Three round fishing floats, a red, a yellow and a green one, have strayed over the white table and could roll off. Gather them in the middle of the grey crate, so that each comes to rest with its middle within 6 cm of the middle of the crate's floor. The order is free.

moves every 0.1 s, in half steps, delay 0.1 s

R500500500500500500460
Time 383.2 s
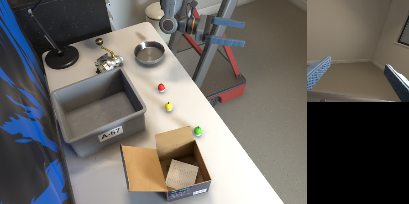C552 R577655452597507476477488403128e523554512

R494502499502502502460
R486504498504506503460
R472506495509512508500
R459510491512516510460
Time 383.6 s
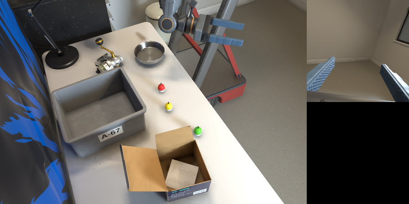C552 R574656451596510472473491404088e522552513

R445510489514520512475
R433514487518526515500
R425514487519528517500
R421516487521528518500
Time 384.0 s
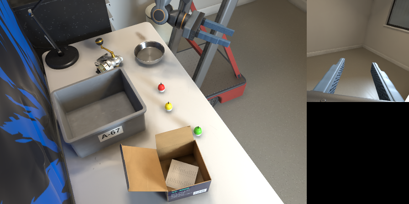C552 R561658449588524459458498409063e517546520

R417518486521528518500
R415518486519530517500
R413522486519530517500
R413524486521528520500
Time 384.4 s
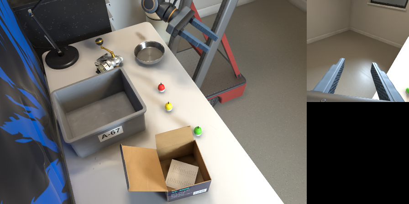C552 R544662446574540447440505420063e514539526

R416528484521528520500
R418532482519528517500
R420540483521528518500
R421542485521528518500
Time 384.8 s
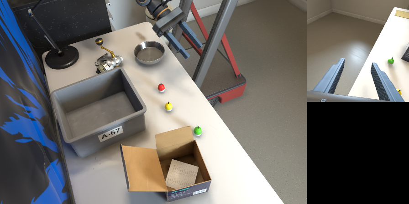C552 R528668443560555441427507432063e513537529

R425544486521530518500
R425548487521530518500
R427550488519530517500
R429552488519530517500
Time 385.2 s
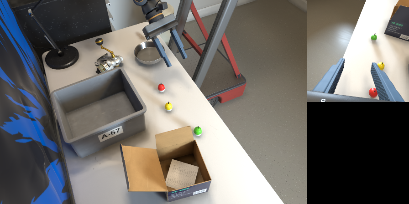C552 R513678440540570441414507450063e512537530

R437556489517528517500
R445558489515524517500
R461552489512518512500
R479544490507512507500
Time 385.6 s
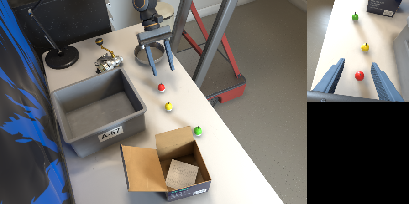C552 R500689438521580444406502467063e512541526

R493528493503506505500
R498514498
hold
hold
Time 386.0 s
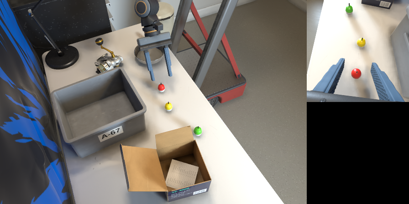C552 R498694437517582445404500471063e512545523

R500500500
R497510504
R497522508
R496540510
R497552508
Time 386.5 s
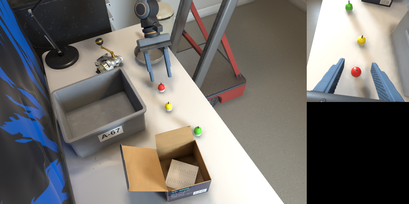C552 R498699438517582445404500470063e511547522

R497558504
R500554500
R503542496
R501530494
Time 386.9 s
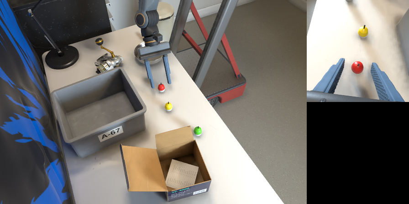C552 R497710438517582445404500470063e508556518

R501522494
R501520496
R503512496
hold
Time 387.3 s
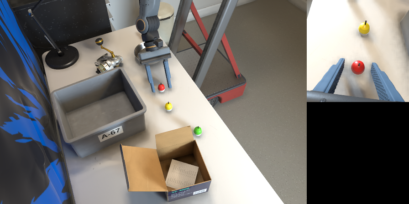C552 R498714437517582445404500470063e508559516

hold
hold
R498500500500500500465
hold
hold
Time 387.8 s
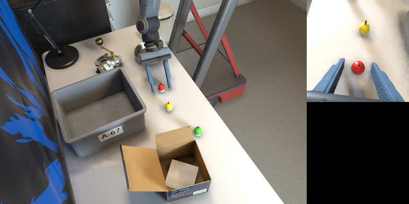C552 R498714437517582445404500470063e508560516

hold
hold
hold
R500492502
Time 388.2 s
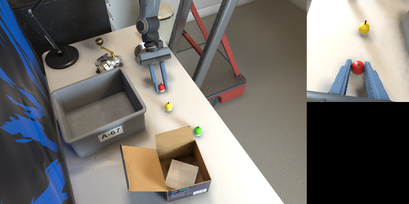C552 R498714437517582445404500470031e508560516

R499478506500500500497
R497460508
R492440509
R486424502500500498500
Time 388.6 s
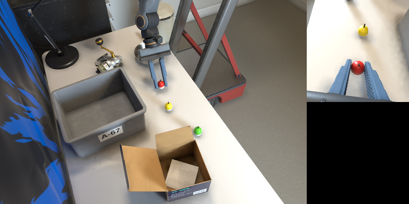C552 R497706438517582445404500471031e508553519

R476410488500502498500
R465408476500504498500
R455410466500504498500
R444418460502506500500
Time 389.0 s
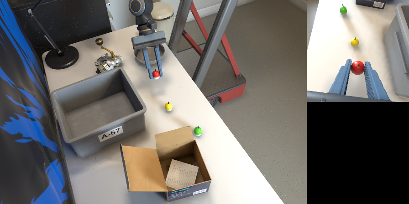C552 R492690435517582445404501472031e510545524

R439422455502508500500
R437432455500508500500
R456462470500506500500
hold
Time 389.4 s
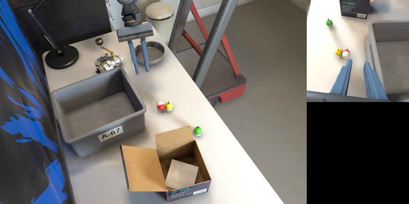C552 R479675426514582445403501477028e509541528

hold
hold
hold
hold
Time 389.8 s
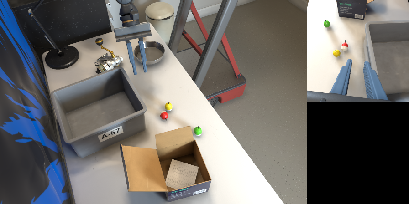C552 R478675426513582445402501478028e509541528

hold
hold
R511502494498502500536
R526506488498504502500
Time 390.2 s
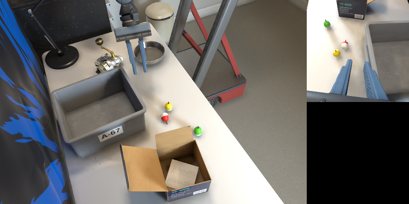C552 R479675425513582444402501478028e509541528

R542516479497506504500
R552528468497510504500
R556548455498512502500
R556560444500512500500
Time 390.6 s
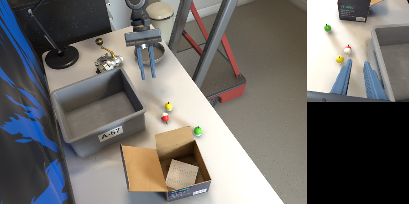C552 R487679420509581442401499484028e513542525

R551572440500512498500
R543574438500514498500
R532580442500516498500
R525580447500516500500
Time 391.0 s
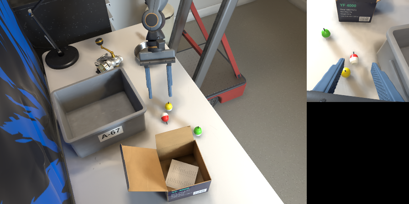C552 R497694408504582443400500493064e519553514

R515574458500512500500
R507562469
R499546480
R500534486
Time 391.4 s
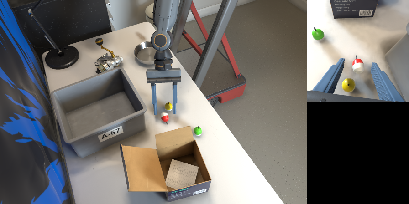C552 R500710400500582443400500499064e522570505

R500524488
R500520490
R499512496
hold
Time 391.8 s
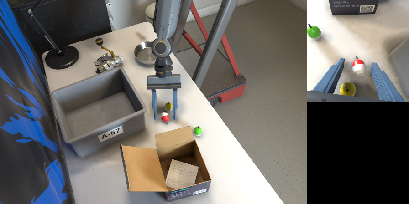C552 R500715398500582443400500499064e522575504

hold
hold
R500500500500502500465
hold
R502500500500500500500
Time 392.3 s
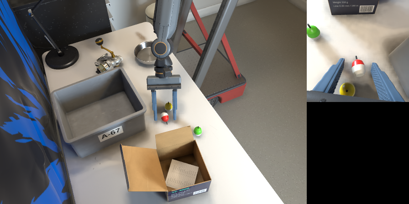C552 R500715398500582443400500500064e522575504

hold
hold
hold
hold
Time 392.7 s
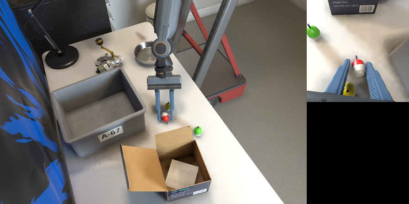C552 R500715398500582443400500500031e522575504

R500500500500500500497
R500498500
R499486504
R499470508
R498450512
R495434517
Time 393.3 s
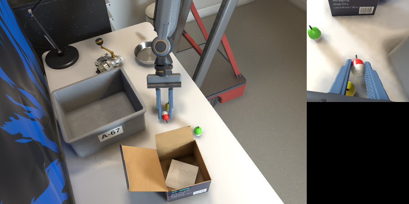C552 R500711399500582442400500500031e522570505

R488416522
R479406529502500500500
R468404531
R461406530504502501500
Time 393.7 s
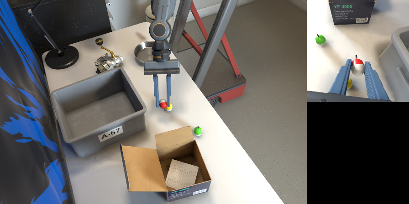C552 R497693404500582443400500500031e521554513

R451414526504502499500
R442420521505500497500
R425438514506500491500
R414454506508500489500
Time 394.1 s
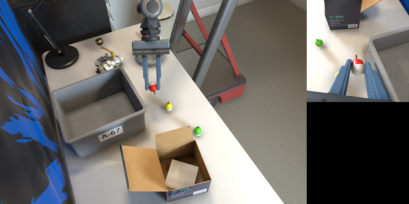C552 R486675408501583445400501501031e517545520

R401476500508502491500
R397486499507506495500
R391498498508510501500
R393504496507514505500
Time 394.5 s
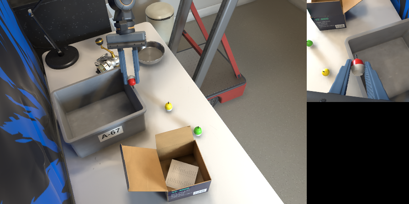C552 R466670409504586449400507504031e507552521

R404514494505516509500
R420518493501514508500
R449522491501510508500
R471524493
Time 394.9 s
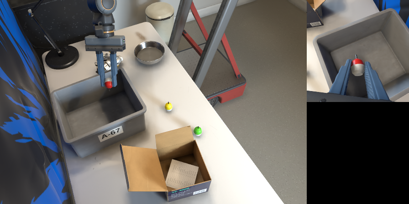C552 R447674408495588452401502514031e501561519

R491516494
hold
hold
R500500500
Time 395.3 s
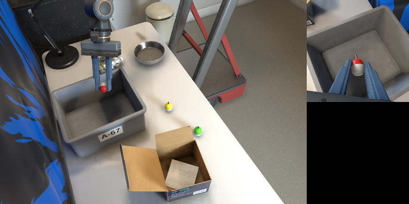C552 R445676407493588452401500515031e500563519

R500502500
R499514496
R497530491
R496554485
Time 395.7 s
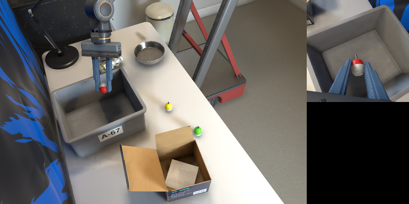C552 R444678406493588452401500515031e500564518

R495570479
R496590473
R495598469
R495596471
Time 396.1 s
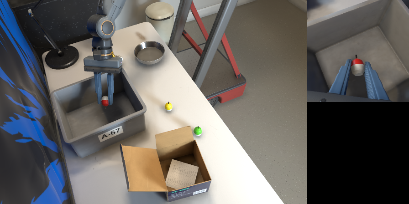C552 R444694402493588453401500515031e499577514

R496584475498502502500
R497560481
R498544486
R496528489
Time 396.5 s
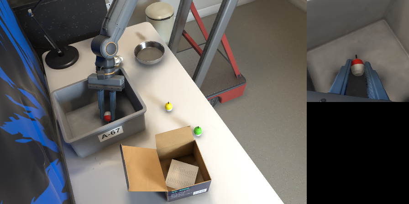C552 R443710397492588453401500515031e498597511

R499522494
R498510498
R498504498500500500511
hold
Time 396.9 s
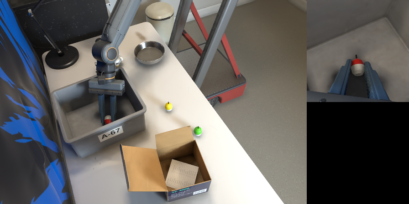C552 R443713396492588452401500515031e498604510

R500500500
hold
hold
hold
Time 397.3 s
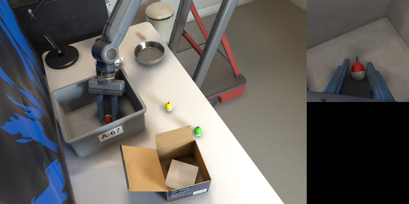C552 R443714396492588452401500515042e498605510

R500490502
R499478506
R501462508
R502452512
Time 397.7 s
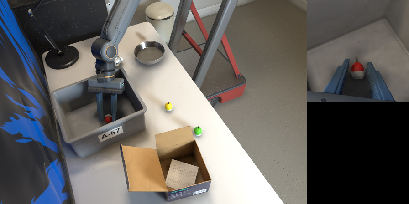C552 R442711396492588452401500516042e498602511

R503432519
R506414525500500500522
R516400527498502500500
R528402527
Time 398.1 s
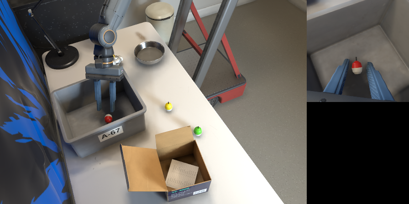C552 R444693401492587451401500516042e499578514

R545408520498504500500
R562420514498508500500
R581436512496510499500
R594452510494510499500
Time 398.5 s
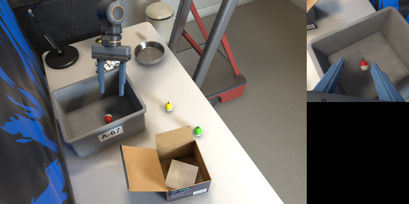C552 R456676404489586449402500521064e508557518

R600468511492510499500
R603482513490510500500
R605500517489510502500
R604516519489512502500
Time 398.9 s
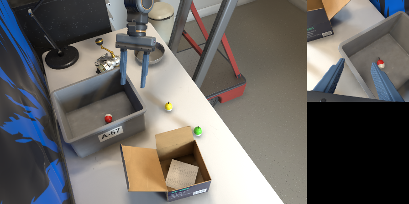C552 R475671407485582445404501527064e517546520

R597532524492514501500
R591546527494516501500
R584556530498520502500
R578562533500520500500
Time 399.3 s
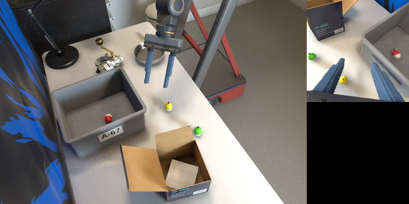C552 R497680412477578443408501540064e531542518

R562564531502518500500
R543562523502514502500
R525554510502510502500
R510538502
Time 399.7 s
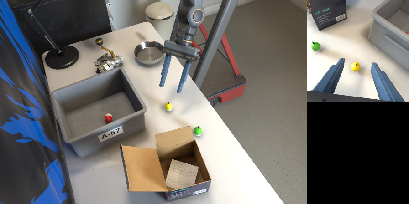C552 R507693417470579446413500549064e538547512

R500520498
hold
R500500500
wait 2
R500500500
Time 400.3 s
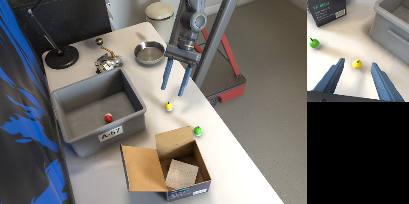C552 R507695417469579446413500549064e538549511

R497510495
R493522491
R490538486
R489548482
R487554482
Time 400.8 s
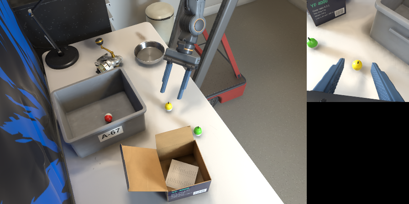C552 R505701415469579447413500550064e537556507

R489550482
R490540486
R494530489
R495522493
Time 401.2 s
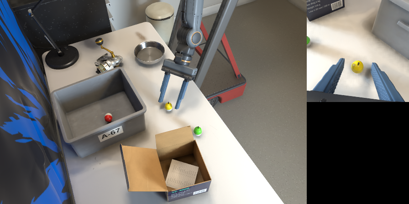C552 R503710412469579447413500550064e536563504

R497518493
R499510496
hold
hold
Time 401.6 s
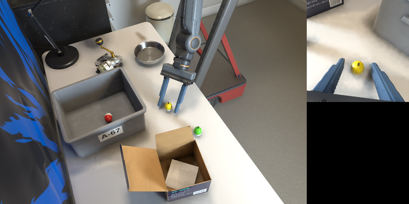C552 R503714410469579447413500550064e535567503

hold
hold
R500500500500500500465
hold
hold
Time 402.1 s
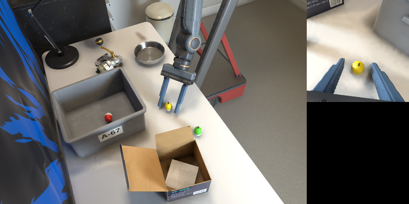C552 R503714410469579447413500549055e535567503

hold
hold
hold
R500496502
R501486504500500500497
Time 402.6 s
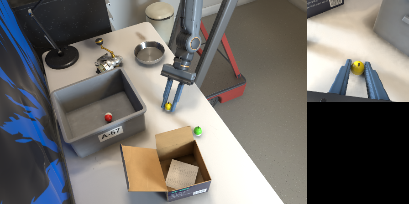C552 R503714410469579447413500549031e535567503

R503470507
R502450511
R498432512500502500500
R482418509500506500500
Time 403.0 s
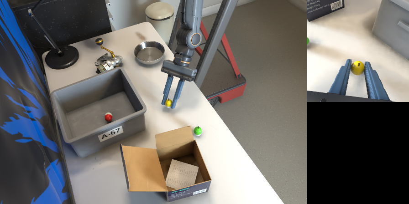C552 R503708412469579446413500549031e536562505

R467410503500510500500
R452410496500512500500
R441414488498512500500
R432420483498514500500
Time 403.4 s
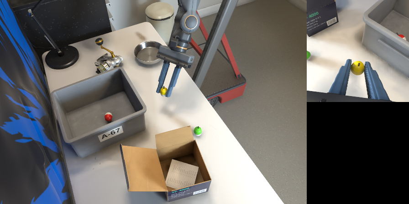C552 R496688412466578448417500555031e534547513

R426426482498516500500
R418434478498518502500
R410446479500520502500
R405464476502520502500
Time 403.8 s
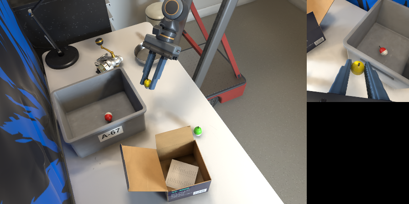C552 R479673407459577451424501565031e529545516

R398480477502518502500
R396496477502516500500
R400504477502516498500
R414518480502512498500
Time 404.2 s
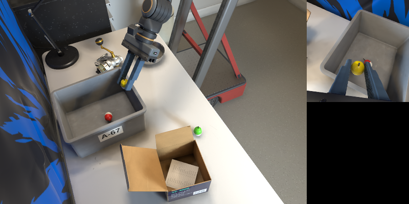C552 R459670402454578458433500574031e521554513

R434524485500508498500
R455526488
R473522491
R488514496500502502500
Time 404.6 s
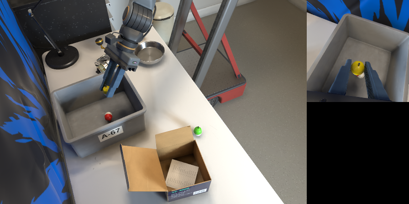C552 R447674400453579461436500577031e516562511

hold
hold
R500498500
hold
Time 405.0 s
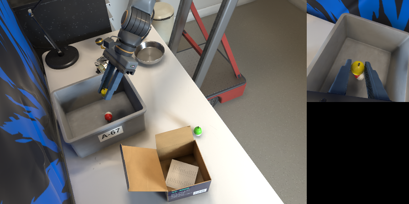C552 R445676399452579461437500578031e515565510

hold
R496508497
R493520495
R486540489
R480556485
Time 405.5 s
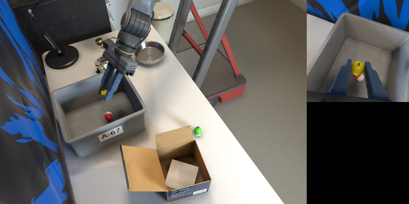C552 R445678399452579462437500578031e515566509

R475576480
R471586477
R471588477
R473580477
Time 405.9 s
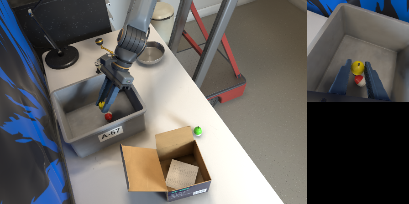C552 R439695394452579462437499578031e511589505

R477568480
R479558482
R484544487
R488534490
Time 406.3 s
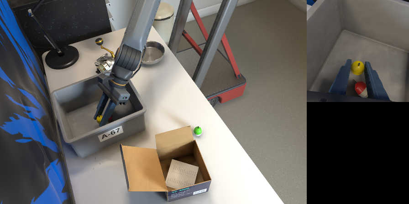C552 R435708391452579462437499578031e509609505

R491522492
R495516495
R498506498
R500502500498498500511
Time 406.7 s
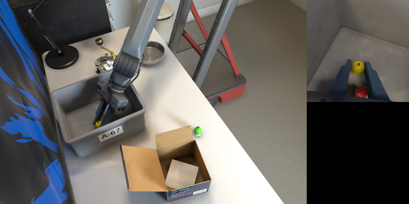C552 R433713389452579462437500578031e509618506

R500500500
R498500500500500500500
hold
hold
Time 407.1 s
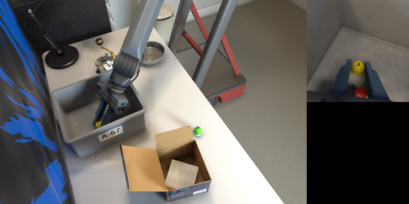C552 R433713389452579461437500577037e509617506

hold
hold
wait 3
R502492500
R504484501
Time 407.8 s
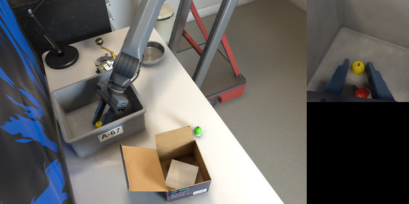C552 R433713389452579461437500578042e509617506

R506470503
R509464506
R514448511
R520440513
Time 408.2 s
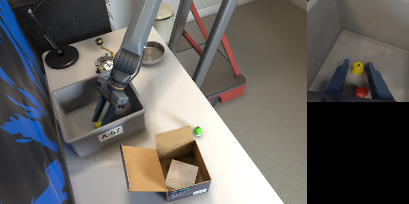C552 R434707390452578461437500577042e509603504

R528428517
R536426518502500498522
R549418520502498498500
R562418516
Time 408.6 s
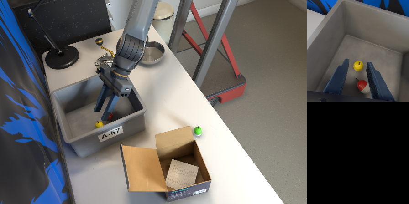C552 R440694393452579461437500577042e511586505

R579424511503496496500
R590438507505494497500
R601450503505492497500
R608462498503490496500
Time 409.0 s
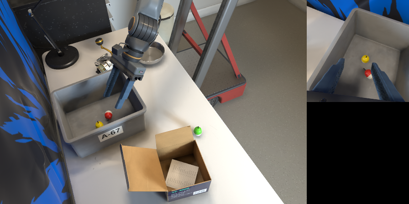C552 R455678395454580460434500575064e519566508

R612476498501488496500
R613486501500488498500
R611500500500486502500
R612512496498484502500
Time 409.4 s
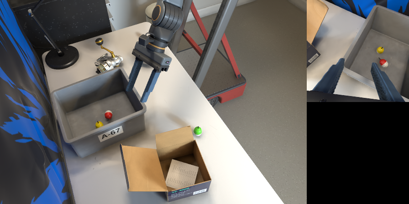C552 R481672395459580457428501569064e532553510

R611526492498482502500
R610530486498482500500
R608536484500482500500
R606538483500482500500
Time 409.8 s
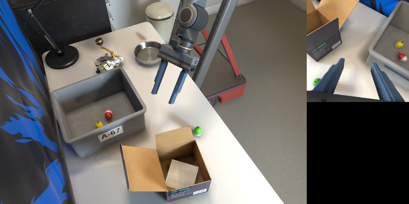C552 R501677393463579451420500561064e540553509

R604544483500482500500
R600548484500482500500
R586548484500484500500
R569546485500486500500
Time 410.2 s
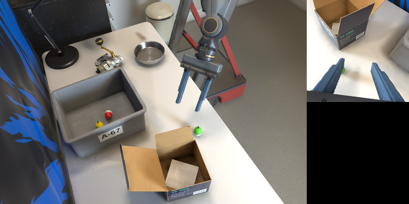C552 R522686390469579447413500550064e549557505

R543542487
R520534489498496500500
R505520493
hold
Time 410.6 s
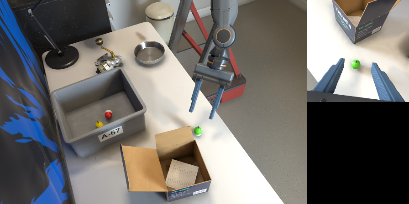C552 R532695387472579445410500544064e553565502

hold
hold
R499510496
R495522491
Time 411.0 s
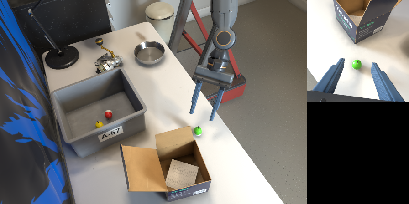C552 R533696386473579444410500544064e553566502

R492540487
R491550482
R491554480
R491548482
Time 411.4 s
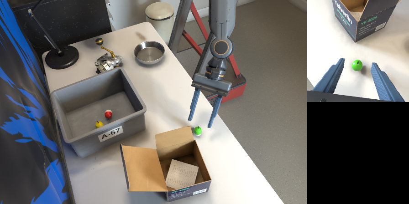C552 R531706383473579445410500544064e552575498

R492538485
R494530489
R495524491
R497518493
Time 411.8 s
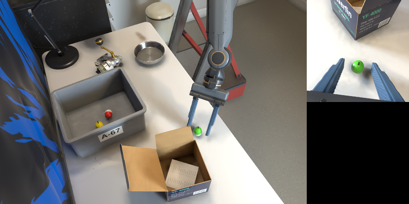C552 R530712381473579445410500544064e551582497

R499512496
hold
hold
hold
hold
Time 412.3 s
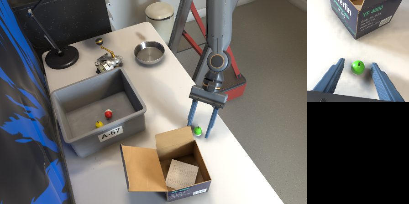C552 R529714380473579445410500544064e551585496

hold
hold
R500498500500500500465
hold
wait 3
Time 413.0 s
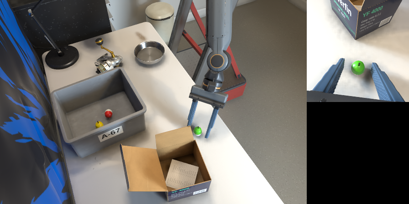C552 R529714380473579445410500544053e551585496

hold
R500500500500500500497
R502490502
R501474506
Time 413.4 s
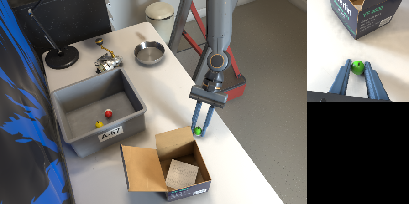C552 R530713380473579445410500544031e551584496

R498452512500502500500
R491438517500504500500
R472428520502510500500
R450424522502516500500
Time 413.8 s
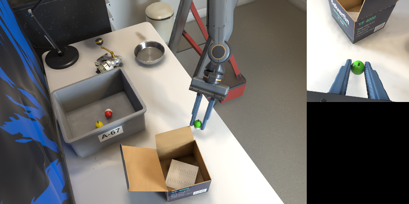C552 R528703382472578445411500546031e551576498

R427428522502522500500
R415432524502526500500
R408440529502528500500
R408440531502528500500
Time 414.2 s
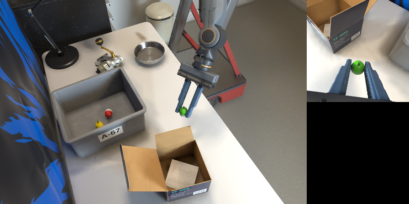C552 R511687388462579452421500561031e545563503

R407444535504530499500
R409444535504532499500
R407450537503534496500
R401454532503534496500
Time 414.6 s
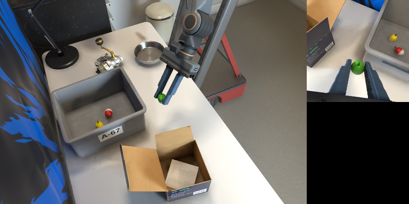C552 R492676395454580463437500577031e538557507

R396468529503530496500
R394480525503526496500
R392490525503524496500
R392496525503522496500
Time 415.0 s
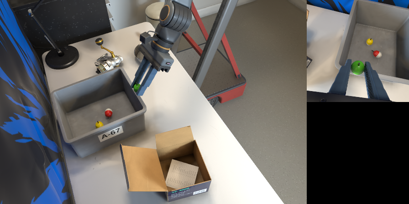C552 R472671400450582473451500587031e532557508

R392500527502520498500
R394506529500518498500
R405512525501514496500
R417516523501512496500
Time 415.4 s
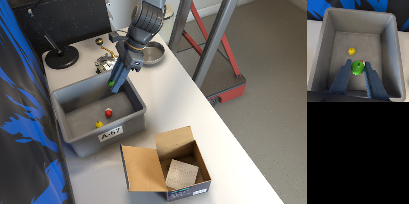C552 R448672406450584481465500594031e518565508

R441520514500508498500
R464522508500504500500
R481514503
hold
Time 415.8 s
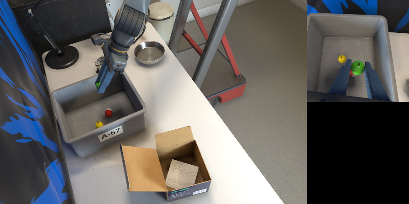C552 R439676408450585484469500595031e514570508

hold
hold
hold
R496514497
R489530494500500502500
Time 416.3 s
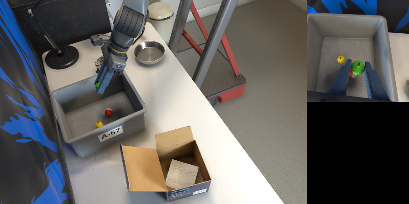C552 R439676409450585483469500595031e513571508

R481556493500498502500
R475574492497496504500
R469592489497496504500
R466600486497496504500
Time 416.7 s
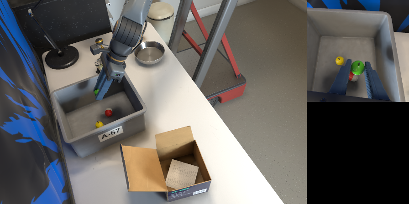C552 R436686407449584482467500595031e511580506

R466596486499496504500
R470582487497496504500
R478560488497496504500
R483542493
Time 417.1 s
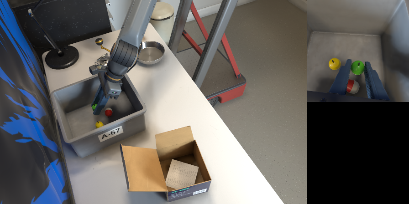C552 R429707404448583480465500594031e508606505

R489528494
R492520497
R496510497498498502500
R498502500500498502511
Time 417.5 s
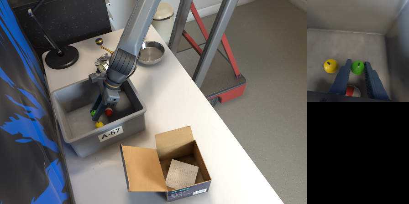C552 R427713404447582480464500593031e507614506

hold
hold
hold
hold
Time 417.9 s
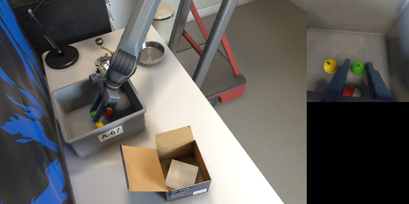C552 R426713404447582479463500593042e508614506

hold
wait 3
R504490501500500498500
R512480504501502494500
R523464508504502488500
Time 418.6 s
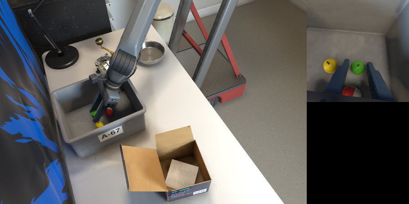C552 R427713404447582479463500593042e507613506

R536458512507502483524
R547458512510502479500
R553472513510502477500
R547492508508500479500
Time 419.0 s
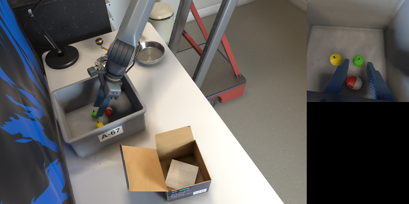C552 R433705406455588483465500594042e508602505

R536502504505500483500
R520508501
hold
hold
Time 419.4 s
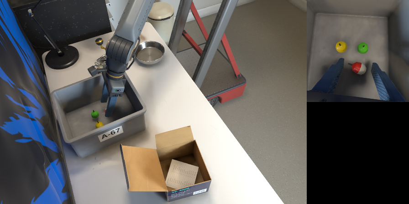C552 R441704407466593487465500594066e508601505

hold
R500510500
R500520500
R502528500
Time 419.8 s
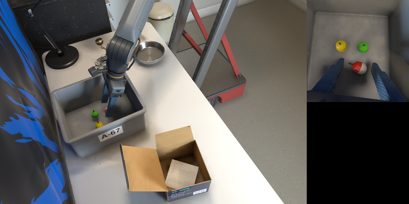C552 R441706407466593487465500594066e508603505

R502526498
R501526496500498500500
R499524496
R498514489500494502500
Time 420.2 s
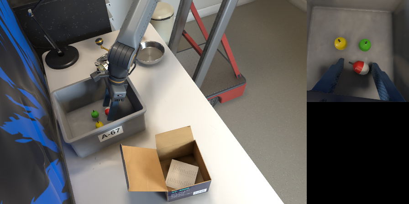C552 R441711406466593487465500594066e508608505

R499506484497492504500
R502502478497490506500
R502500478497490506500
R502500478497488506500
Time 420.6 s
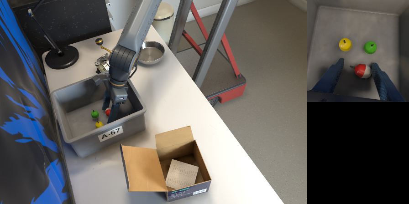C552 R441713402464592484458500591066e509616505

R499498480497488506500
R502498478497486506500
R502500478497484504500
R501498480497484504500
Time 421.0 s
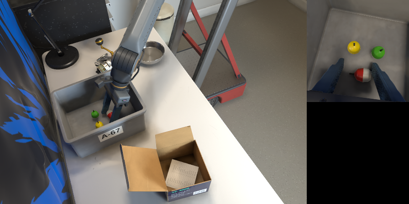C552 R442713398463590479451500587066e510617505

R501500482497486504500
R501498484497488504500
R500502488498490502500
R499500494500494502500
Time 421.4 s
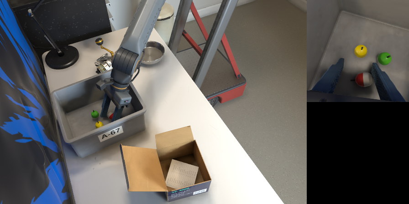C552 R442713395463589474442500581066e510619505

hold
hold
hold
R500492500
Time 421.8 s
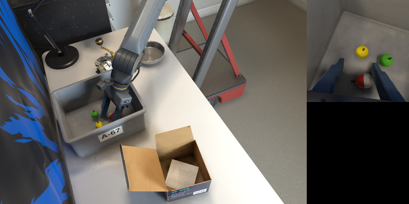C552 R442712394463589474441500581066e510620505

R500484500
R498468500498500502500
R498460502
R499440504497500504500
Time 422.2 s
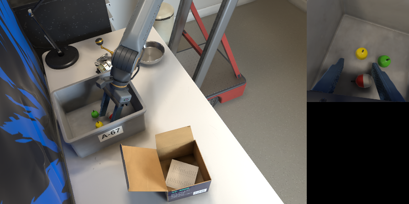C552 R441707394462588472441500581066e510609504

R501430508497500506500
R506414511497500506500
R510410516497500506540
R515404519497500506540
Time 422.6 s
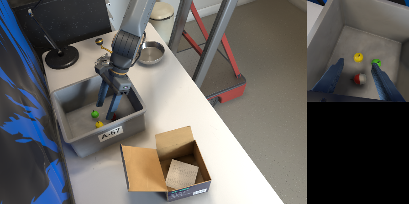C552 R442693396459586470441500581066e511591505

R520400524497498506540
R522406524497498504540
R522418524497498504540
R517438519
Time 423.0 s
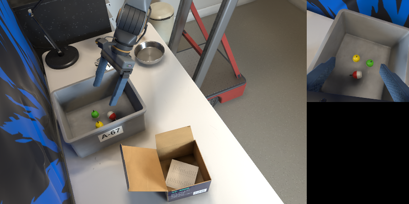C552 R447671401456583467440500580106e515563511

R512458516498500502500
R505480509
R502492502500500500500
R500500500
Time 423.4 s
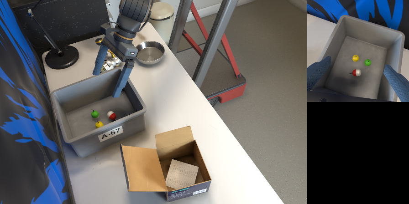C552 R448665403455583466440500580127e517557513

hold
hold
hold
hold
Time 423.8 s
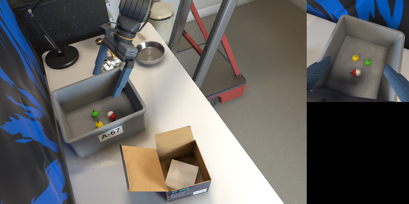C552 R448666403455583466440500580127e517557513

hold
hold
hold
hold
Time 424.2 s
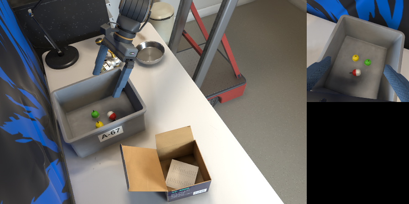C552 R448666403456583466440500580127e517557513

done
